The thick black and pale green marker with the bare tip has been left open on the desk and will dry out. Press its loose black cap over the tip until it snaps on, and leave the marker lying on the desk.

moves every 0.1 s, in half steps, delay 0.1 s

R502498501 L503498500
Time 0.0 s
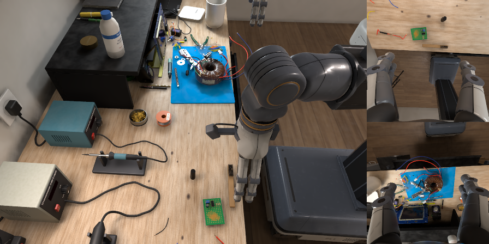C552 R554604444500600500494500400126t500425646i512574647m488574647e577551440 L527621313501600500506500600126t500575645i512426647m488426647e551563318

R489506501500500503500
R465518502499500507500
R442532505500500510500
R424542508500500513500
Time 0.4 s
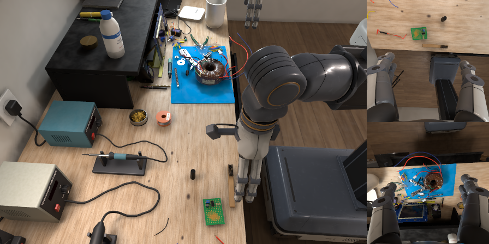C552 R546608444496600500494499400126t500425646i512574647m488574647e572554441 L527621313501600500506500600126t500575645i512426647m488426647e551563318

R417548507499500514500
R416548509499500514500
R416548509500500516500
R417548507500500516500
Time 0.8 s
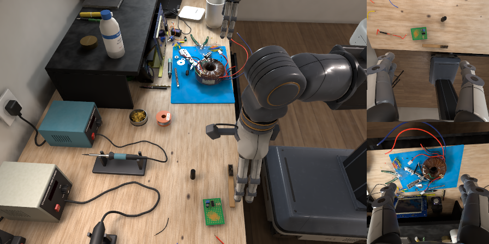C552 R527619446486599499495498400126t500425646i512574647m488574647e560563443 L527621313501600500506500600126t500575645i512426647m488426647e551563318

R417548507500500516500
R417546507500500516500
R417546507499500514500
R415548506499500514500
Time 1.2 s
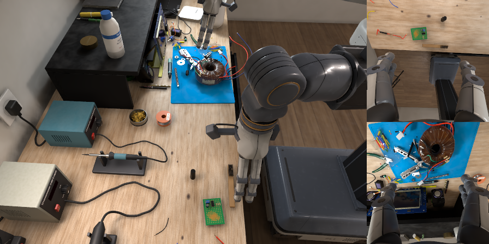C552 R509629448476597499495497400126t500425646i512574647m488574647e548573445 L527621313501600500506500600126t500575645i512426647m488426647e551563318

R416548509500500516500
R417546507500500516500
R425552506500500516500
R437562505499500514500
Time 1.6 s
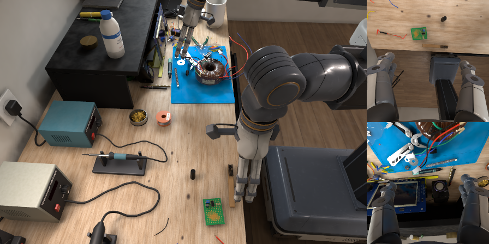C552 R490641450466594499495497400126t500425646i512574647m488574647e535584447 L527621313501600500506500600126t500575645i512426647m488426647e551563318

R455564502500500510500
R473558501499500507500
R487546500501500506500
R494536501
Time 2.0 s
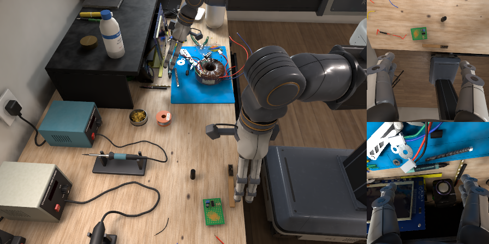C552 R483654450461592498495496400126t500425646i512574647m488574647e531596448 L527621313501600500506500600126t500575645i512426647m488426647e551563318

R496526499500500503500
R498520499
R500510500
R500502500
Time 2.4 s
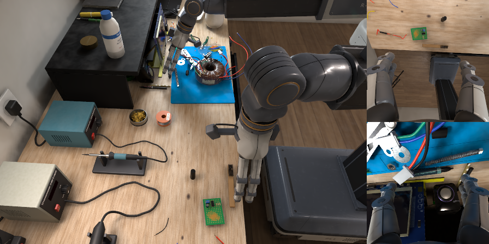C552 R482659450460592498495496400126t500425646i512574647m488574647e530601448 L527621313501600500506500600126t500575645i512426647m488426647e551563318

hold
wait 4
R503494500
hold
R503494500
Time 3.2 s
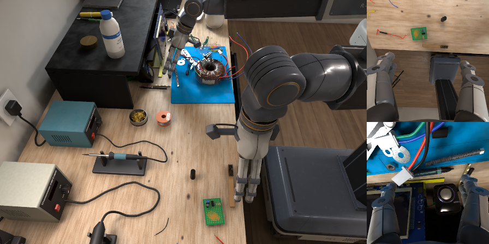C552 R481659450460592498495496400126t500425646i512574647m488574647e530600448 L527621313501600500506500600126t500575645i512426647m488426647e551563318

hold
R503496500
hold
R503502500
R500510500500502497500
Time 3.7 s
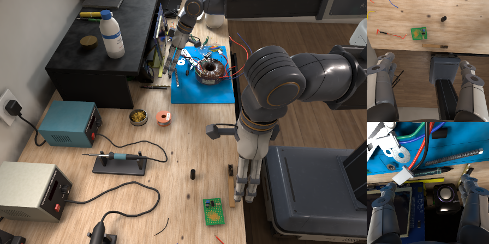C552 R482659450460592498495496400126t500425646i512574647m488574647e530601448 L527621313501600500506500600126t500575645i512426647m488426647e551563318

R498518499
R498520499500502497500
R500520500
R502518501
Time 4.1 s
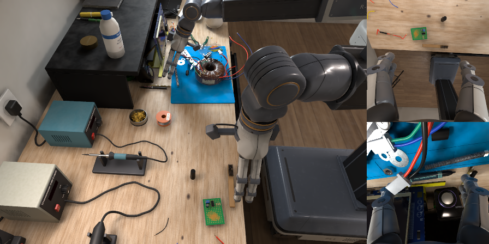C552 R481664450462593499493496400126t500425646i512574647m488574647e529604447 L527621313501600500506500600126t500575645i512426647m488426647e551563318

R503516500
R503512500
R503506500
hold
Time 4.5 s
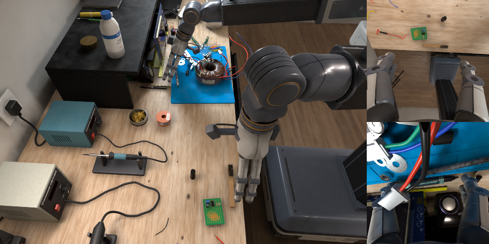C552 R481667450462593499493496400126t500425646i512574647m488574647e529607447 L527621313501600500506500600126t500575645i512426647m488426647e551563318

hold
Rt500502501i500499501m500499501
Rt500506502i500496501m500496501
Rt500507500i500493500m500493500
Rt500505500i500499500m500499500
Rt500501501i500499501m500499501
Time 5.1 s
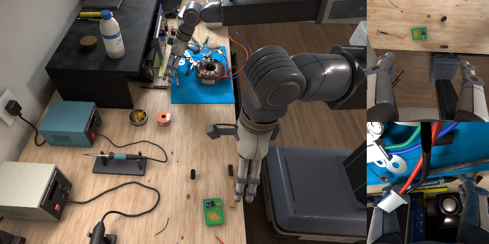C552 R481667450462593499493496400121t500430646i512570647m488568648e529607447 L527621313501600500506500600126t500575645i512426647m488426647e551563318

Rt500503502i500496502m500499501
Rt500505501i500494501m500495501
Rt500505501
R500498500
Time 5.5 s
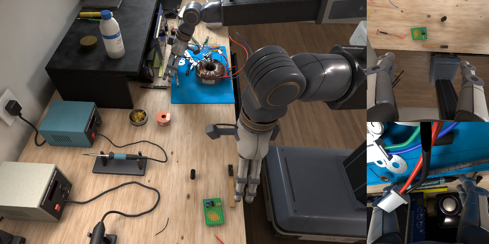C552 R481667450462593499493496400119t500432647i512570647m488567649e529607447 L527621313501600500506500600126t500575645i512426647m488426647e551563318

Ri500494502m500499500
Rm500499500
L497500503501500506500t500492500i500509500m500509500
Rt500504501i500493502 L492506506501502514500t500488500i500512500m500512500
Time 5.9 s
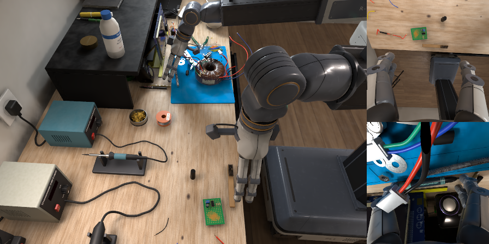C552 R481667450462593499493496400118t500432647i512570647m488565649e529607447 L526621313501600500506500600126t500575645i512426647m488426647e551563318

R503494500 L486514511504504524500t500489500i500511500m500511500
R503492500 L481520513506506531500t500491500i500511500m500511500
R503486500 L477524515506506533500t500493500i500511500m500511500
R503478500t500505501 L477524515505504535500t500494500i500511500m500511500
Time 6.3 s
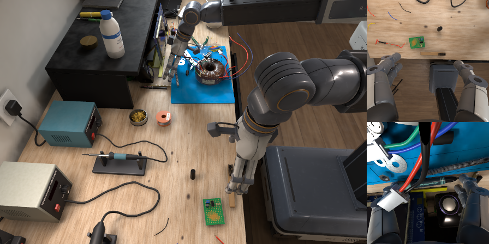C552 R481666450462593499493496400118t500432647i512570647m488564649e529606447 L522625316483598504510498599103t500561646i512441647m488441647e559568318

R504468501 L479524516505504538500t500494500i500511500m500511500
R504458501 L479524516507506536500t500494500i500511500m500511500
R507444501 L476524517505506535500t500493500i500511500m500511500
R512430502 L476524517505506535500t500492500i500511500m500511500
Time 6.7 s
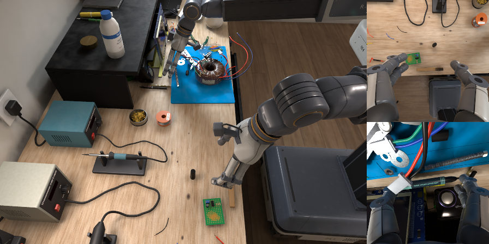C552 R482659450462593499493496400118t500432647i512570647m488564649e530599447 L516631319458590509514497599082t500554646i512455647m488455647e568578319

R518420494501502498500 L478524518507506536500t500491500i500511500m500511500
R524418483500504497500 L477524515507504536500t500491500i500505500m500505500
R530434460498510496500 L477526515507504536500t500491500i500504500m500504500
R534464430496518492500 L477524515505506535500t500491500
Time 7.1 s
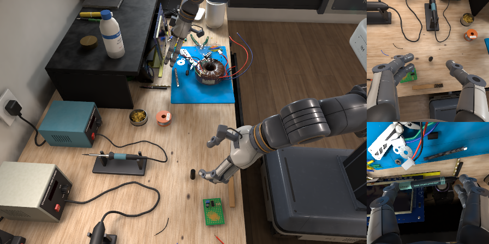C552 R486643447463593500491496400118t500432647i512570647m488564649e533586443 L510637323437576515519497598062t500543646i512465647m488465647e574590319

R536486408497524487500 L477526515505506535500t500497499i500504499m500504499
R537494401497526487500 L477528515507506536500t500486497i500513497m500513497
R535496400496526486500 L481532513505506535500t500497499i500502499m500502499
R536496398496526486500 L488538508505504532500t500485498i500508499m500508499
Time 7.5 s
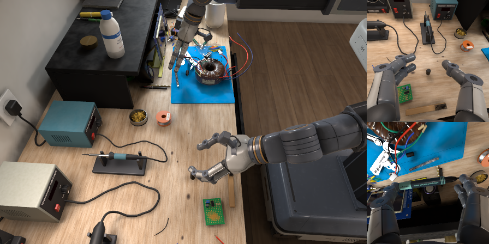C552 R493641428472596503473495404118t500432647i512570647m488564649e536583424 L504643327420556521524498597043t500533645i512472645m488472645e578604319

R536498398496526486500 L495540503504504529500t500503501i500494501m500494501
R538498399496526489500 L500536500504504524500
R535498400496526489500 L501528498503502518500
R535500400496526486500 L502520501501502514500
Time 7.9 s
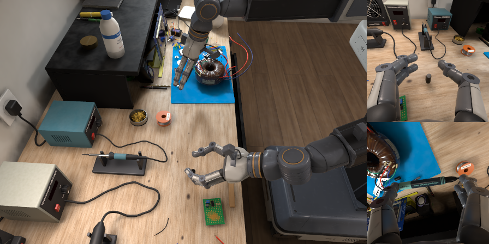C552 R501641406481598505454496411118t500432647i512570647m488564649e537582404 L503651328411539525527499596046t500532645i512469646m488469646e580618318

R534514407496522489500 L502512501501502508500
R531534417496518492500
R529554426498514493500
R526570431497510495500
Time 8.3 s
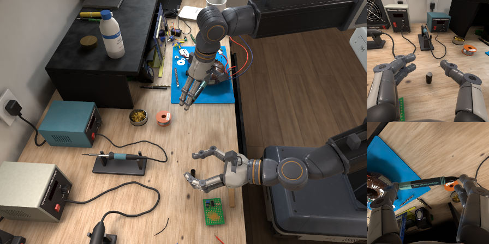C552 R508646386490599505441498420118t500432647i512570647m488564649e538588388 L503654328410534526528500596049t500534645i512468646m488468646e580622317

R521570445497506497500
R515560466498502499500
R509548486
R504538495
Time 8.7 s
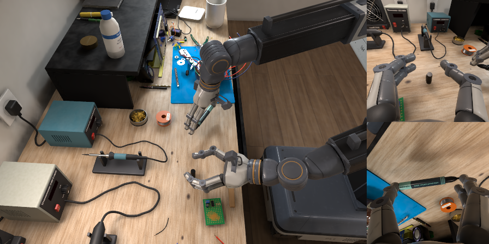C552 R512661376492600505438499422118t500432647i512570647m488564649e540599381 L503654328410534526528500596049t500534645i512468646m488468646e580621317

R503528500
R502520501
R502512501
Ri500492502m500499500
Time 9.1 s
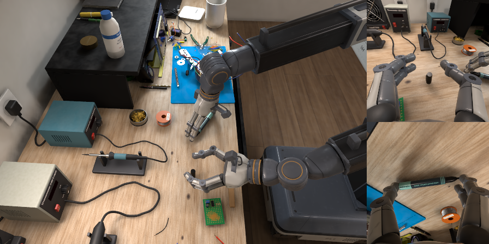C552 R512667376492600504438499422118t500432647i512570647m488564649e540604381 L503654328410534526528500596049t500534645i512468646m488468646e580621317

hold
hold
hold
hold
L503494500
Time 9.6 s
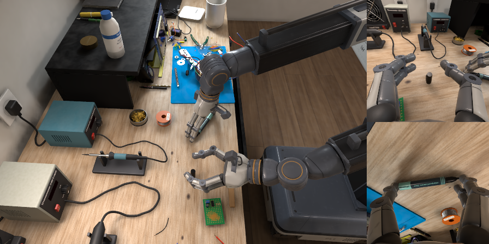C552 R512668376492600504438498422117t500432647i512570647m488563649e540604381 L503654328410534526528500596049t500534645i512468646m488468646e580621317

hold
hold
hold
Rt500502500i500496501 L503508503t500492500i500508500m500508500
R502494501t500499500i500500501 L506518505t500499500i500501500m500501500
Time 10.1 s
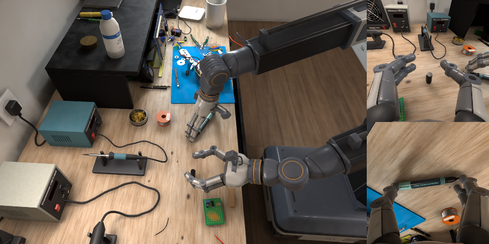C552 R512668376492600504438498422117t500432647i512570647m488563649e540604381 L503653328410534526528500596049t500534645i512468646m488468646e581622317

Rt500499500i500502500m500502500 L506524505t500495499i500503500m500503500
Rt500497500i500502500m500503500 L506524505t500495500i500504500m500504500
Rt500497500m500504500 L506524505t500496500
R500494500t500496500i500501500m500504500 L505524504t500496500
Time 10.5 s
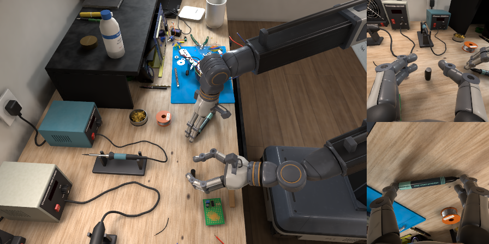C552 R512667376492600504438498422122t500430646i512572647m488566649e540603382 L504659329410534526528500596038t500527645i512473646m488473646e581627318

R501482498500502500500i500501500m500505499 L503526503t500496500i500504500m500504500
R501468498500504500500t500498500m500505499 L503526503i500502500m500502500
R499470492500514500500t500499499 L502520501i500502500m500502500
R499482486498524499500t500503499i500496500m500499499 L502514501t500498500i500502500m500502500
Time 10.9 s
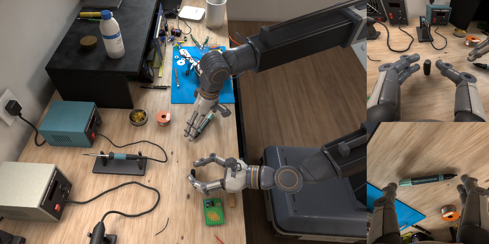C552 R512663375492600504436498424126t500426646i512574647m488571648e539600381 L505665329410534526528500596030t500523645i512477646m488477646e581631318

R498490483497532500500t500511499i500488500m500490499 Lt500494498i500505499m500505499
R497492485497536500500t500511500 L502500501t500499500i500500501m500500501
R498494490497538500500t500510500i500490500m500491499 Lt500496500i500502500m500502500
R500496497498538499500t500507499i500489499m500490499 Li500503501m500503501
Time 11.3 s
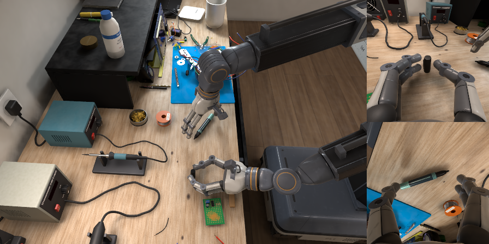C552 R511661372494600504419498441109t500436646i512562647m488563647e538599378 L505667329410534526528500596024t500520644i512479646m488479646e581633318

R502498501498538499500t500506500i500489500m500489500 Lt500497501i500504500m500504500
R502498501497538500500t500505500i500489500m500488500 Lt500497501i500504500m500504500
R502498501497536500500t500506500i500488500m500488500 Lt500496501i500505500m500505500
R502498501497536500500t500507500i500488500m500488500 Lt500495500i500505500m500505500
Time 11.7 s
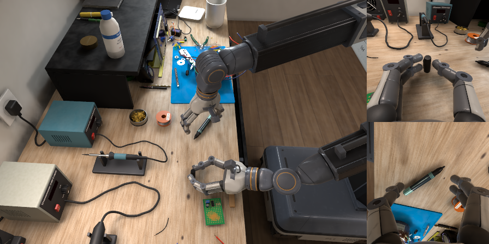C552 R511661372496600504406497467089t500444646i512550647m488550647e537599378 L505667329410534526528500596017t500516646i512483646m488483646e581632318

R502498501497538500500t500508500i500488500m500488500 Lt500495500i500505500m500505500
R502498501498538499500t500509500i500490500m500490500 Lt500499500i500505500m500505500
R502500501498538499500t500509500i500495500m500495500 Lt500496498i500502499m500502499
R502500501497538500500t500509500i500496500m500496500 L502496501t500492496i500505497m500505497
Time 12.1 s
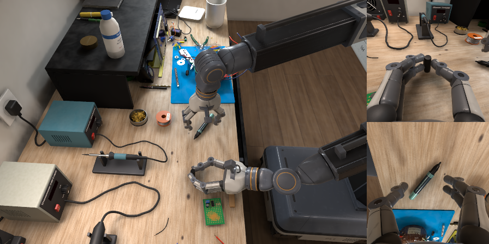C552 R511662372498600504400498495066t500453646i512537647m488537647e535599378 L505667329410534526528500596011t500514646i512486647m488486647e581632318

R502498501497538500500t500509500 L502486501t500487494i500507496m500507496
R502498501497536500500t500501500 L502472501t500489495m500507497
R502498501497536500500t500504499i500495499m500495499 L502460501t500490496
R502498501498538499500t500501500i500499500m500499500 L499452502498502499500i500508497
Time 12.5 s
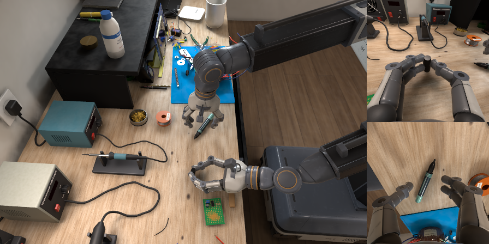C552 R511662372499600502403498523056t500460646i512534647m488534647e535599379 L505663329410535526528500596009t500512645i512486646m488487646e581628318

R500498500498538499500t500506499i500497499m500497499 L489440507498508496500
R500498500497536500500t500503500i500502500m500502500 L481434510496516492500
R502498501497530500500 L476434514494522488500
R502498501498524499500 L472436516491524485500
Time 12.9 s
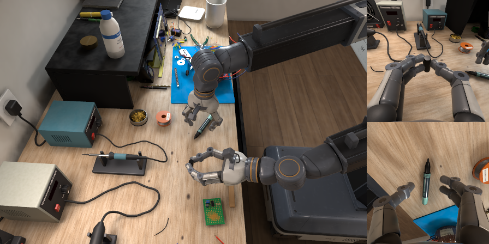C552 R511662372500600501413499549050t500465645i512532646m488532646e534599380 L501651331414539533536501593009t500512645i512486646m488487646e576615316

R503498500498514499500 L471436517491524485500
L471436517491526485500
R502496501 L471438517493526484500
R502496501 L471438517494524485500
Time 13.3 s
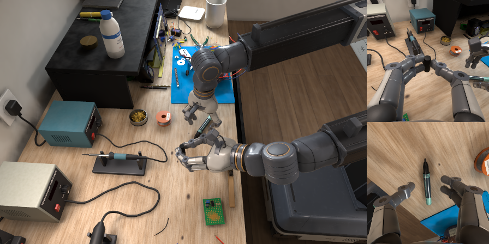C552 R511662372500600500417500556052t500465645i512534646m488534646e534599380 L495638335427551545553501585009t500512645i512486646m488487646e562600313

L473442517494522488500
L479452514493520489500
L488470508
L497488503500504497500
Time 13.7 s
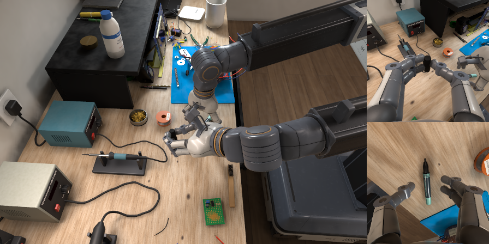C552 R511662372500600500417500556052t500465645i512534646m488534646e534599380 L490628338439560552565499576009t500512645i512486646m488487646e551589312

hold
hold
hold
R506502499t500508500i500492500m500492500
R508508499t500504500i500498500m500498500 L502496501
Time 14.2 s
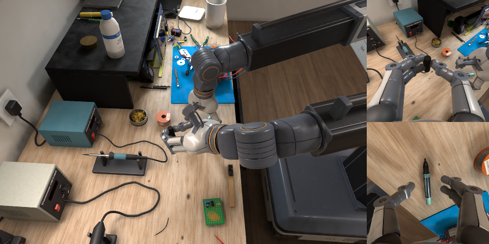C552 R511662372500600500417500556051t500465645i512534646m488534646e534600380 L490628338440560553565499576009t500512645i512486646m488487646e551588312

R508512499t500515496i500489498m500489498
R507512498500498500500t500505500i500495500m500496500
R506512499t500504501m500496501
R506512499i500498501m500497501
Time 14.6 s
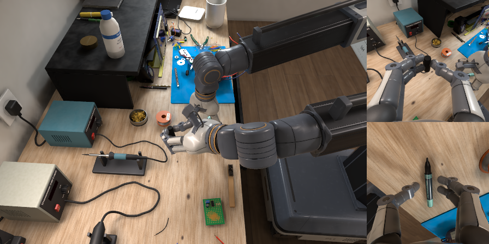C552 R512665371501600500416501555032t500476644i512525646m488525646e535602380 L489628338440560553565499576009t500512645i512486646m488487646e551588312

R503512500t500512497i500491498m500490498
R502508501t500501500i500498500m500498500
R502502501
hold
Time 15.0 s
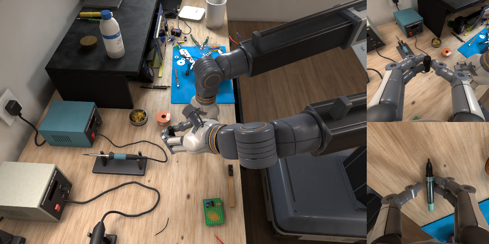C552 R512668371501600500416501555022t500480644i512520645m488520645e535604380 L489628338440560553565499576009t500512645i512486646m488487646e551588312

Rt500502501i500498501m500498501
Ri500497501m500496501
Rt500504500
Rt500505500i500495500m500495500
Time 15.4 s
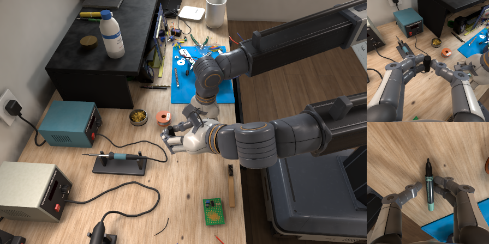C552 R512668371500600500416500555021t500481645i512520647m488519647e535604380 L489627338440560553565499576009t500512645i512486646m488487646e551588312

Rt500505500i500495500m500494500
Rt500505500i500495500m500494500
R503500500500500500500t500505500i500495500m500495500
Rt500500499i500498500m500499500
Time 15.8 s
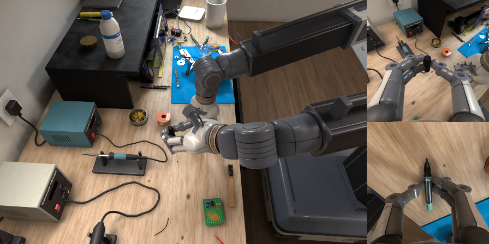C552 R512668371500600500416500555013t500485646i512515647m488515647e535604380 L489627338440560553565499576009t500512645i512486646m488487646e551588312

Rt500513494i500490496m500489496
Rt500525486i500480491m500479490
Rt500534479i500473486m500472485
hold
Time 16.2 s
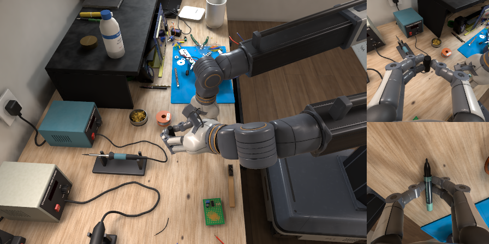C552 R512668371500600500416500555009t500487644i512514646m488514646e535604380 L489628338440560553565499576009t500512645i512486646m488487646e551588312

Rt500531480
Ri500473486
Rt500531481
R501498498499500502500
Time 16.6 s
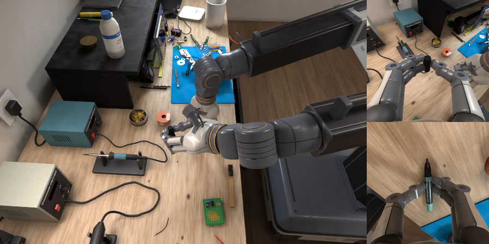C552 R512668371500600500417500555009t500488644i512514646m488514646e535604380 L489627338440560553565499576009t500512645i512486646m488487646e551588312

R498486493495500503500
R491472485491502508500
R486462479484502513500
R486460476479502516500
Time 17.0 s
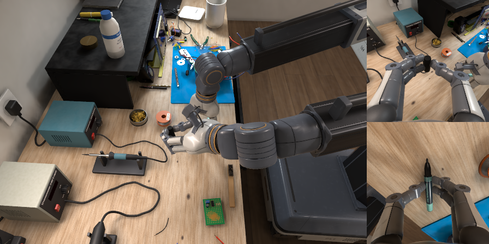C552 R510664368494600493417499556009t500488644i512514646m488514646e537600380 L489628338440560553565499576009t500512645i512486646m488487646e551588312

R485466477475502518500
R486472479472504521500
R488476480470504524500
R488478480470504524500
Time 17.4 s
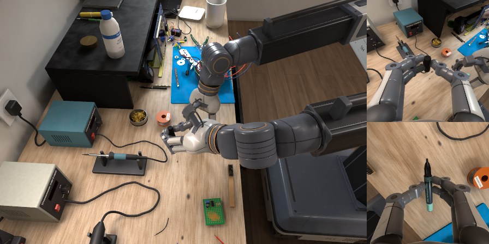C552 R506658363479594474419498558009t500488644i512514646m488514646e543598386 L489628338440560553565499576009t500512645i512486646m488487646e551588312

R490480481470504524500
R491480482470504524500
R493480484470504524500
R493484484470504524500
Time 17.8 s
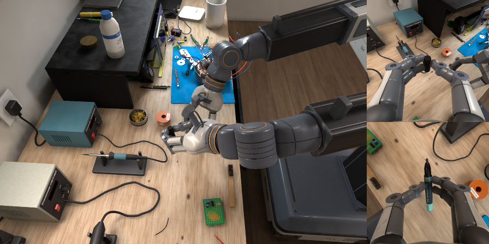C552 R503653358462581456421496561009t500488644i512514646m488514646e550601392 L489627338440560553565499576009t500512645i512486646m488487646e551588312

R493486484470504524500
R494486485470504524500
R496488486470502524500
R494488488471502523500 L503498503
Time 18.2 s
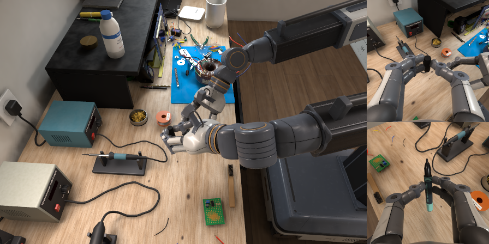C552 R501651354448561441423496564009t500488644i512514646m488514646e557608397 L489627338440560553565499576009t500512645i512486646m488487646e551588312

R494490488471504523500 L509498508505498504500
R497494487470504524500 L516500513509496508500
R497494487470504524500 L520502516512496507500
R497496487470504524500 L522502518512496507500
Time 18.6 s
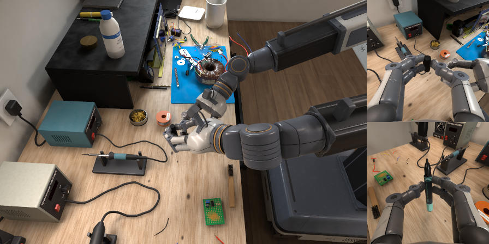C552 R500649351437537432426497567009t500488644i512514646m488514646e561619399 L492628341437555555564497577009t500512645i512486646m488487646e555592313

R497498487471504523500 L522502518514494509500
R497498487474502520500 L520504516512494507500
R498500490480502515500 L517510514509496505500
R499504494486502511500t500530482m500472485 L512512510507498503500
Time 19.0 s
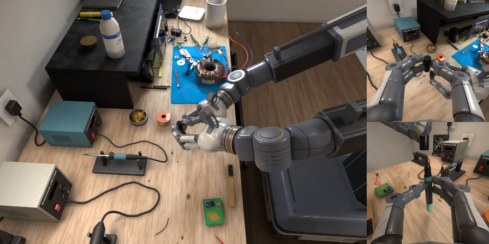C552 R498649349432515428427499569009t500488644i512514646m488514646e563630398 L496629344432547557561493579009t500512645i512486646m488487646e562597315

R501508498491502508500 L508516506
R503512500 L505516504
R502512501 L503512503
R500508500 L502510501
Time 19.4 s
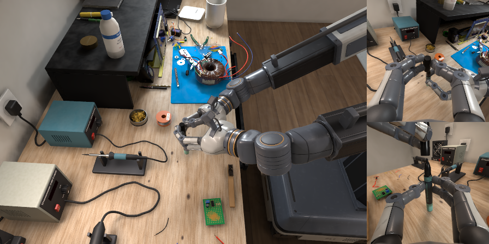C552 R498651348431510428428499569009t500488644i512514646m488514646e563635398 L497633345432545557561492579009t500512645i512486646m488487646e563600315

R502504501
R503500500
hold
hold
hold
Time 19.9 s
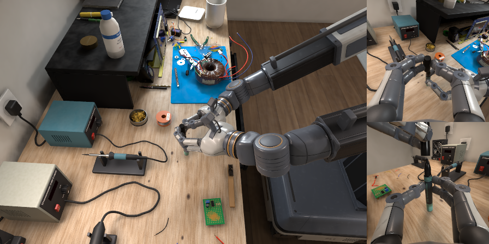C552 R498652348431510428428499569009t500488644i512514646m488514646e563636398 L496634345432545557561492579009t500512645i512486646m488487646e563601315

L505498504502500504500
L505500507505498507500
L505504507
Ri500472485 L505510504
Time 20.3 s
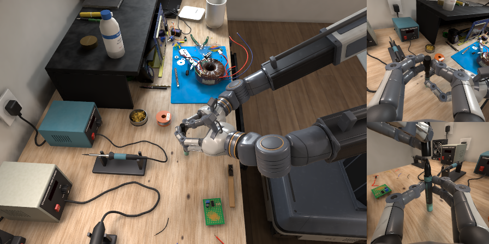C552 R498652348431510428428499569009t500488644i512514646m488514646e563636398 L497635346430542558560492579009t500512645i512486646m488487646e564603316

L503516503
L502518501
L503518503
L503518503
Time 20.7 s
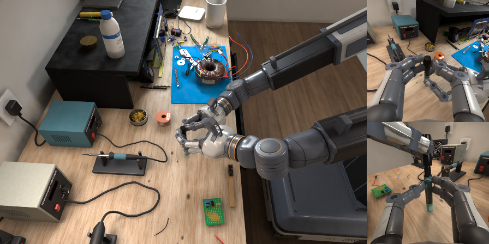C552 R498652348431510428428499569009t500488644i512514646m488514646e563636398 L497639346430542558560492579009t500512645i512486646m488487646e564607316

L503514503
L502510501t500493498i500507498m500505499
Lt500498499i500502499m500502499
L503498500t500501500i500499500m500499500
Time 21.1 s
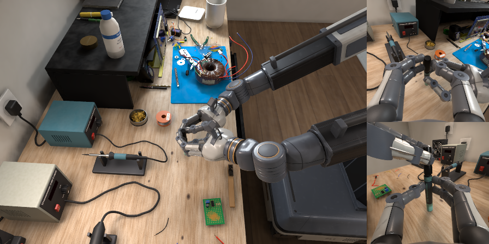C552 R498652348431510428428499569009t500488644i512514646m488514646e563636398 L497642346430542558560492579009t500513645i512486646m488487646e564609316

Lt500502500i500498500m500498500
Lt500503500i500497500m500496500
Lt500504500i500496500m500496500
Lt500507500i500495500m500495500
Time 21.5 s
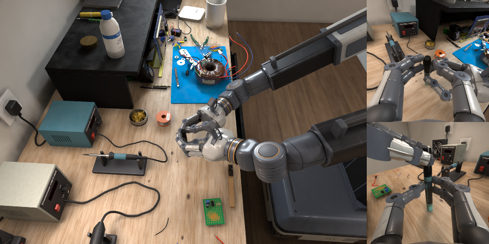C552 R498652348431510428428499569009t500488644i512514646m488514646e563636398 L497642346430542558560492579016t500516645i512483646m488483646e564609316

hold
Lm500497500
hold
L502498501500500503500
Rt500529483 L502500501508500512500
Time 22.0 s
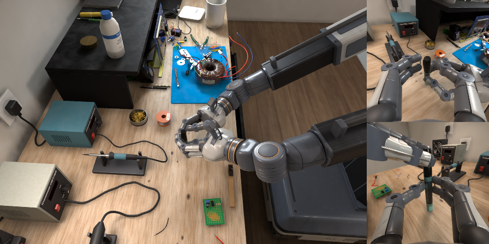C552 R498652348431510428428499569009t500488644i512514646m488514646e563636398 L497642346430542558560492579025t500522645i512479646m488480646e564609316

L503502500516498521500
L503504500521496525500
L504504501523496526500
L503504500521498525500
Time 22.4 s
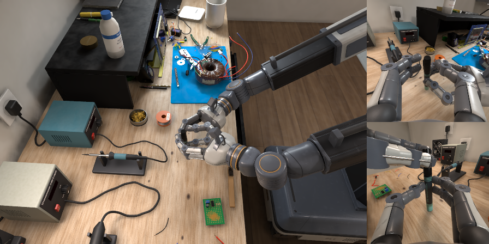C552 R498652348431510428428499569009t500488644i512514646m488514646e563636398 L497642346424524560560491579026t500522645i512479646m488479646e567620315

L501504498518498522500
L502502501513498519500
L502500501510498513500
L502500501506498508500
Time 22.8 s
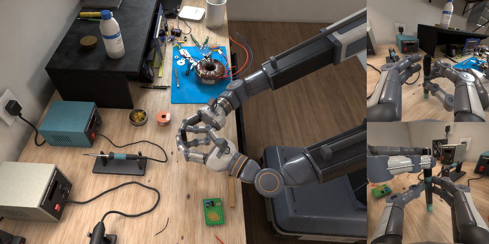C552 R498652348431510428428499569009t500488644i512514646m488514646e563636398 L498643346421504561560491579026t500522645i512479646m488479646e568629315

hold
hold
hold
hold
L501480498
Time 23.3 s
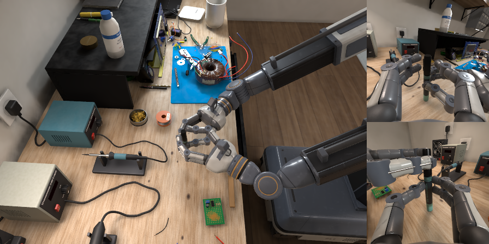C552 R498652348431510428428499569009t500488644i512514646m488514646e563636398 L497643346420501560560490579026t500522645i512479646m488479646e568631315

L501464498
L500458497
L498462496
L493476489
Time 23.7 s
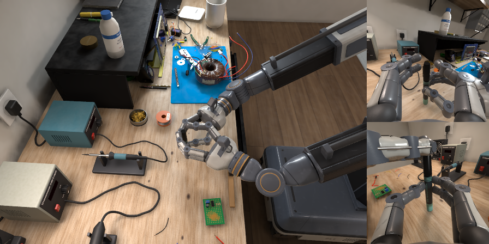C552 R498652348431510428428499569009t500488644i512514646m488514646e563636398 L497637346420502560560490579026t500522645i512479646m488479646e568624314

L490488481
L488498480
L490504484
L496506492
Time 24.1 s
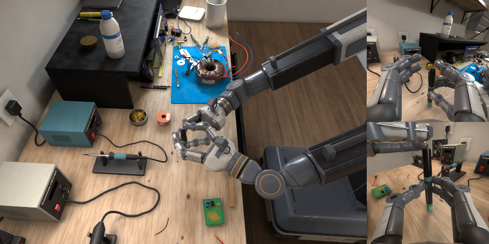C552 R498652348431510428428499569009t500488644i512514646m488514646e563636398 L495635342420502560560490579026t500522645i512479646m488479646e565624311

L501508498
L502508501
L502508501
L503508503
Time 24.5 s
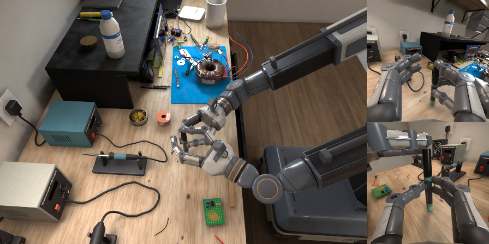C552 R498652348431510428428499569009t500488644i512514646m488514646e563636398 L494638342420501560560490579026t500522645i512479646m488479646e565626311

L503510503
hold
hold
L500514503
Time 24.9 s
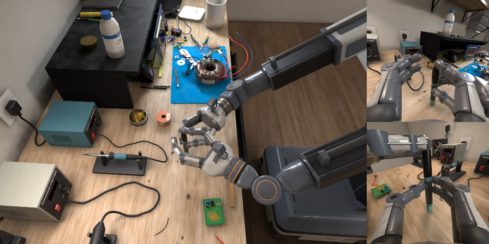C552 R498653348431510429428499570009t500488644i512514646m488514646e563636398 L494639342420501560560490579026t500522645i512479646m488479646e565627311

L499522504
Rt500529484i500471484m500471484 L500522503
L500518503
L502508501
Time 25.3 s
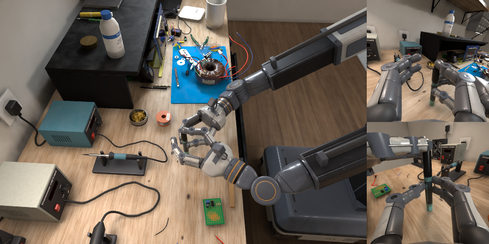C552 R498653349431510429428499570009t500488644i512514646m488514646e563637398 L494639342420500560560489579026t500523646i512479646m488479646e565628311

L500496500
L501486498
L503478500
L508480506
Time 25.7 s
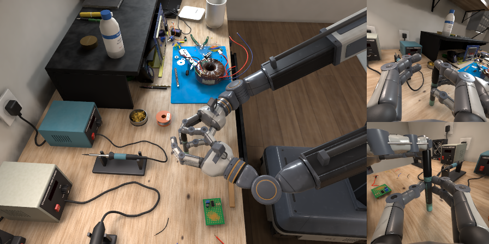C552 R498652348431510428428500569009t500487645i512513646m488514646e563636398 L494638342420502560560489579026t500522645i512479646m488479646e565625311

L513488516
L518496520
L518504520
L511520514
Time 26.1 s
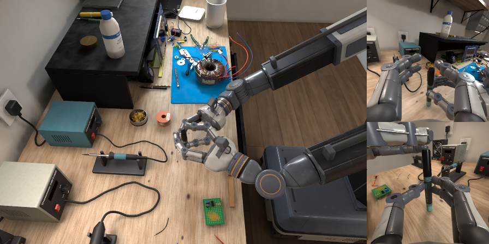C552 R498652348431510428428499569009t500487645i512513646m488513646e563636398 L497636344420502560560490580026t500522645i512479646m488479646e568625314

L506532508t500498500i500502500m500502500
L505532504t500497499
L503524503t500498500
L502510501t500497500i500502500
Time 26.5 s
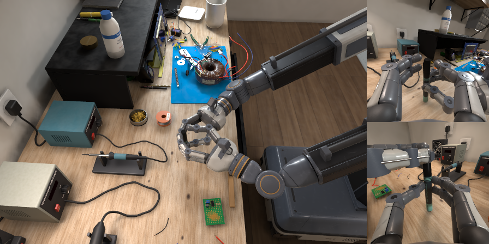C552 R498652348431510428428499569009t500487645i512513646m488513646e563636398 L498643346420501560560490580022t500520645i512481646m488481646e569630315

Lt500501500i500499500m500499500
L503498500t500497499i500503499m500503499
Lt500497500i500503500m500502500
Li500504501m500504501
Lt500497501i500503501m500503501
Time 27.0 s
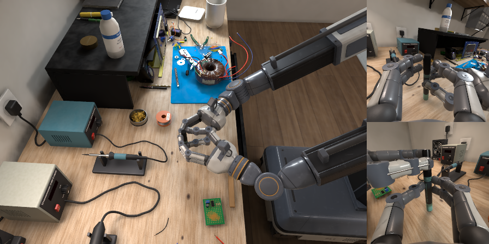C552 R498652348431510428428499569009t500487645i512513646m488513646e563636398 L498644346420502560560490579017t500517645i512483646m488483646e569631315

Lt500496500i500504500m500504500
Lt500496500i500506500m500505500
Lt500499500i500501500m500502500
Lt500497499i500503499m500503499
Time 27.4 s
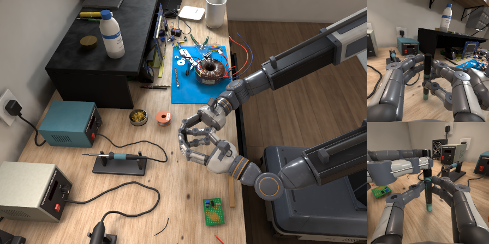C552 R498652348431510428428500569009t500487645i512513646m488513646e563636398 L498644346420502560560490580012t500515646i512486648m488486647e569631315

Lt500493497i500505497m500505497
Lt500490496i500508497m500507497
Li500507497
Li500508497m500507497
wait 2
L502492501m500507498
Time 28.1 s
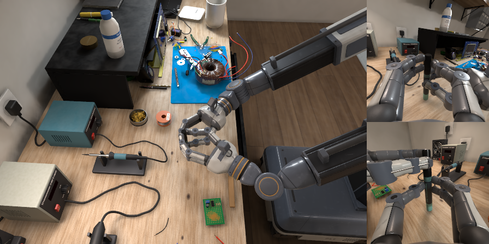C552 R498652348431510428428500569009t500487645i512513646m488513646e563636398 L498644346420502560560490579010t500513645i512487647m488486646e569631315

L502490501
hold
hold
L500494500
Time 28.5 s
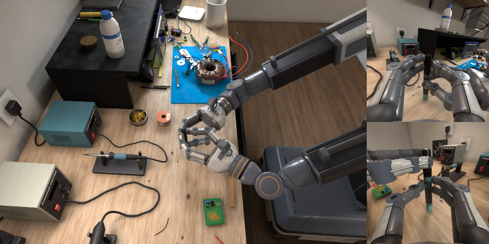C552 R498652348431510428428500569009t500487645i512513646m488513646e563636398 L498643346420502560560490579010t500513645i512487647m488486647e569630315

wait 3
Lt500495498i500504499m500504499
Lt500500499i500501500m500501500
Lt500502500i500498500m500498500
Lt500503500i500497500m500497500
Lt500503500i500497500m500497500
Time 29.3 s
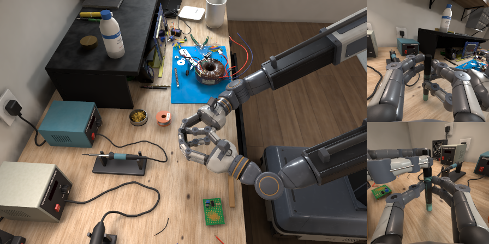C552 R498652348431510428428500569009t500487645i512513646m488513646e563636398 L498643346420501560560490579013t500515645i512485647m488485647e569630315

Lt500502500
hold
Rt500530483i500473485m500473486 Lt500501500
L511496493t500509501i500492500m500493500
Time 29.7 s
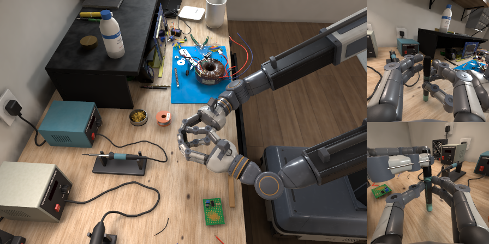C552 R498652348431510428428499569009t500487645i512513646m488513646e563636398 L498643346420501560560490579018t500517645i512483647m488482647e569630315

L525492485
R499490507503498500500 L533486472t500507500m500494500
R498482519510498498500 L530480463
R496470533518498497500 L523474456
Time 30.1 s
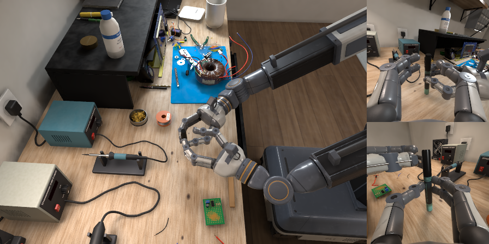C552 R498651350432513428427498569009t500487645i512513646m488513646e562634400 L503640340420502560560490580033t500526646i512476647m488476647e574628310

R493460543524496496500 L512468453
R491458555528494494500 L506466451
R488460565533494494500 L506466451
R488464572536494493500 L505472463
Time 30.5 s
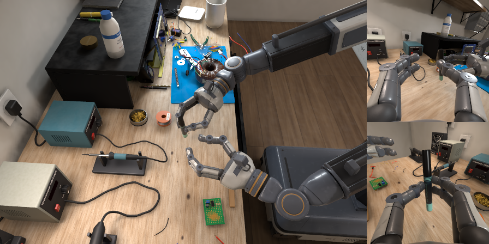C552 R496644361435530430425487564009t500487645i512513646m488513646e559618408 L505634330420502560560490579034t500526645i512475647m488475647e575623302

R488468572538494492500
R488470572538494492500
R486470574539494493500
R486470574539494493500
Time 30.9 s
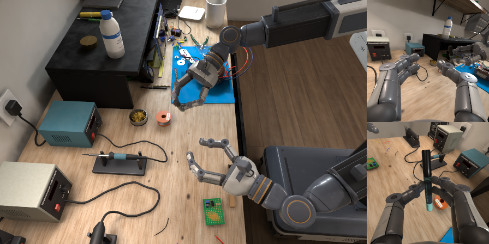C552 R493638377441553439421474555009t500487645i512513646m488513646e554603417 L505633328420502560560490579034t500526645i512475647m488475647e575621300

R488470572538494492500
R488474575536494493500 L503496500
R488482578536494493500
R487492580538494492500
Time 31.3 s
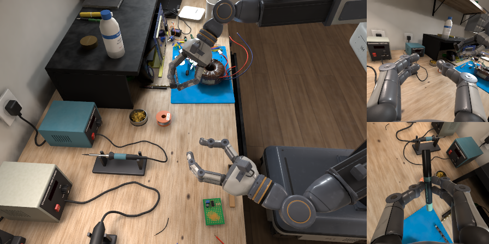C552 R491634394446571454417465543009t500487645i512513646m488513646e548590423 L505632328420501560560490579034t500526645i512475647m488475647e575621300

R484504583538494492500
R486510584538492492500
R486512587538492492500
R485512585538494495500
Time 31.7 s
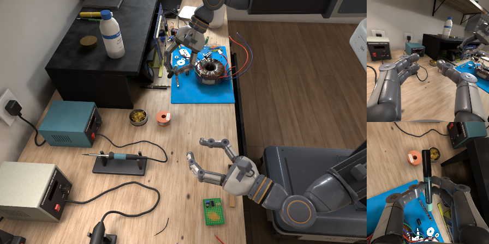C552 R487636413453584473413461528009t500487645i512513646m488513646e541585429 L505632328420501560560490579034t500526645i512475647m488475647e575621300

R486514584538494495500
R486514584538494492500
R484516583535494492500
R483530574529496496500
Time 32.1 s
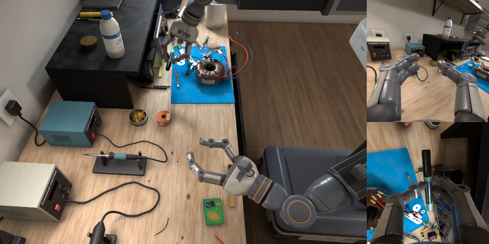C552 R484640432459591494409460513009t500487645i512513646m488513646e534585434 L505632328420501560560490579034t500526645i512475647m488475647e575621300

R484552564521498496500
R484566551513498497500
R484572536
R488564521
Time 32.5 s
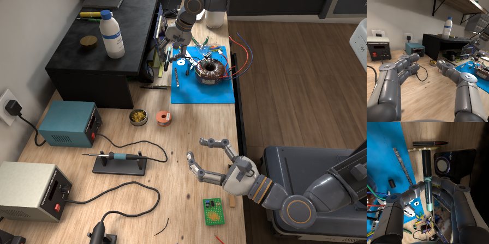C552 R480654443461592503408461507009t500487645i512513646m488513646e529596439 L505632328420502560560490579034t500526645i512475647m488475647e575621300

R493550512
R496538505
R497528500
R500520500
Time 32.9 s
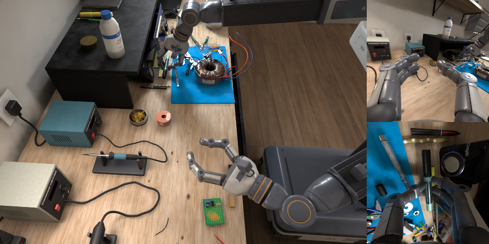C552 R478664445461592503408461508009t500487645i512513646m488513646e527605441 L505632328420502560560490579034t500526645i512475647m488475647e575621300

R500514500
R500508500
hold
hold
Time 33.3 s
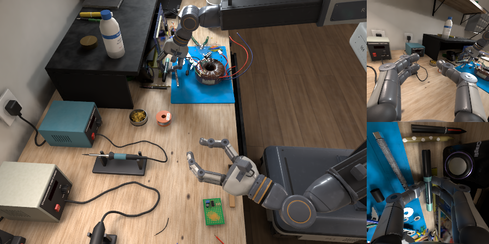C552 R478666445461592503408460508009t500487645i512513646m488513646e527607441 L505632328420501560560490579034t500526645i512475647m488475647e575621300

hold
Rt500516493i500485494m500485494
Rt500501500i500499500m500499500
Rt500499500i500501500m500501500
Rt500498500i500503500m500503500
Rt500499499
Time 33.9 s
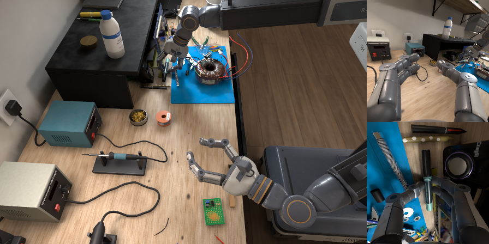C552 R478666445461592503408460508013t500485646i512515646m488515647e527607441 L505632328420501560560490579034t500526645i512475647m488475647e575621300

hold
hold
Rt500499500
R502492501t500496500i500503500m500503500
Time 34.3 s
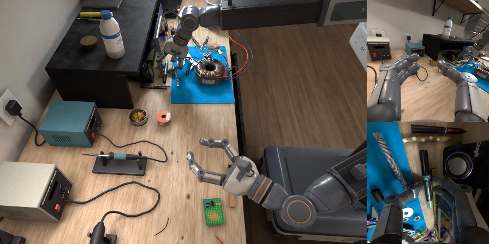C552 R478666445461592503408460508016t500484645i512517646m488517646e527607441 L505632328420501560560490579034t500526645i512475647m488475647e575621300

R500480500
R503466500
R506456499t500498500
R513446500
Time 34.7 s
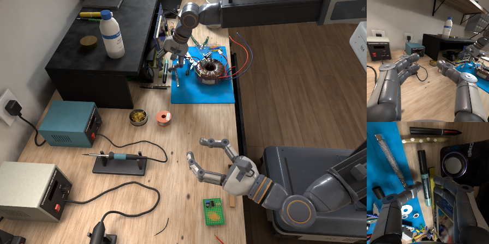C552 R478662445461592503408460508022t500480645i512519646m488519646e527602441 L505632328420501560560490579034t500526645i512475647m488475647e575621300

R521438499
R530434498
R535436498
R537438496
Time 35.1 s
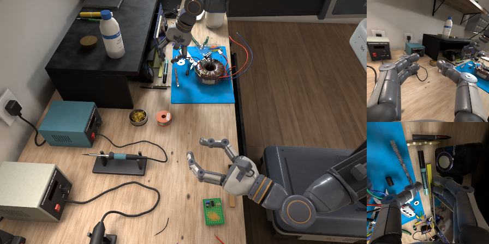C552 R483649445461592503409460508023t500479645i512519646m488520646e533591440 L505632328420501560560490579034t500526645i512475647m488475647e575621300

R535440498
R527454499
R514478499
hold
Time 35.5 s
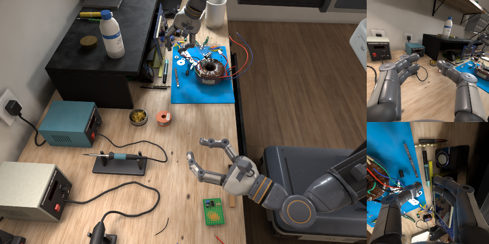C552 R489639444460592503409460508023t500479645i512519646m488520646e538583440 L505632328420501560560490579034t500526645i512475647m488475647e575621300

R502498501
hold
hold
hold
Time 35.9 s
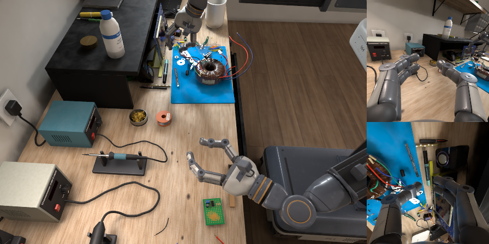C552 R489639444461592503408460508023t500479645i512519646m488520646e538583440 L505632328420501560560490579034t500526645i512475647m488475647e575621300

hold
hold
hold
hold
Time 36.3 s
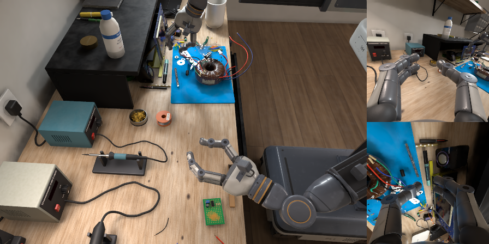C552 R489639444461592503408460508023t500479645i512519646m488520646e538583440 L505632328420501560560490579034t500526645i512475647m488475647e575621300

hold
hold
hold
hold
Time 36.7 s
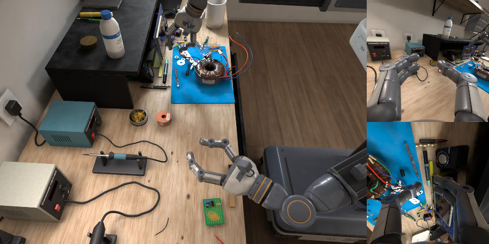C552 R489639444461592503408460508023t500479645i512519646m488520646e538583440 L505632328420501560560490579034t500526645i512475647m488475647e575621300

done
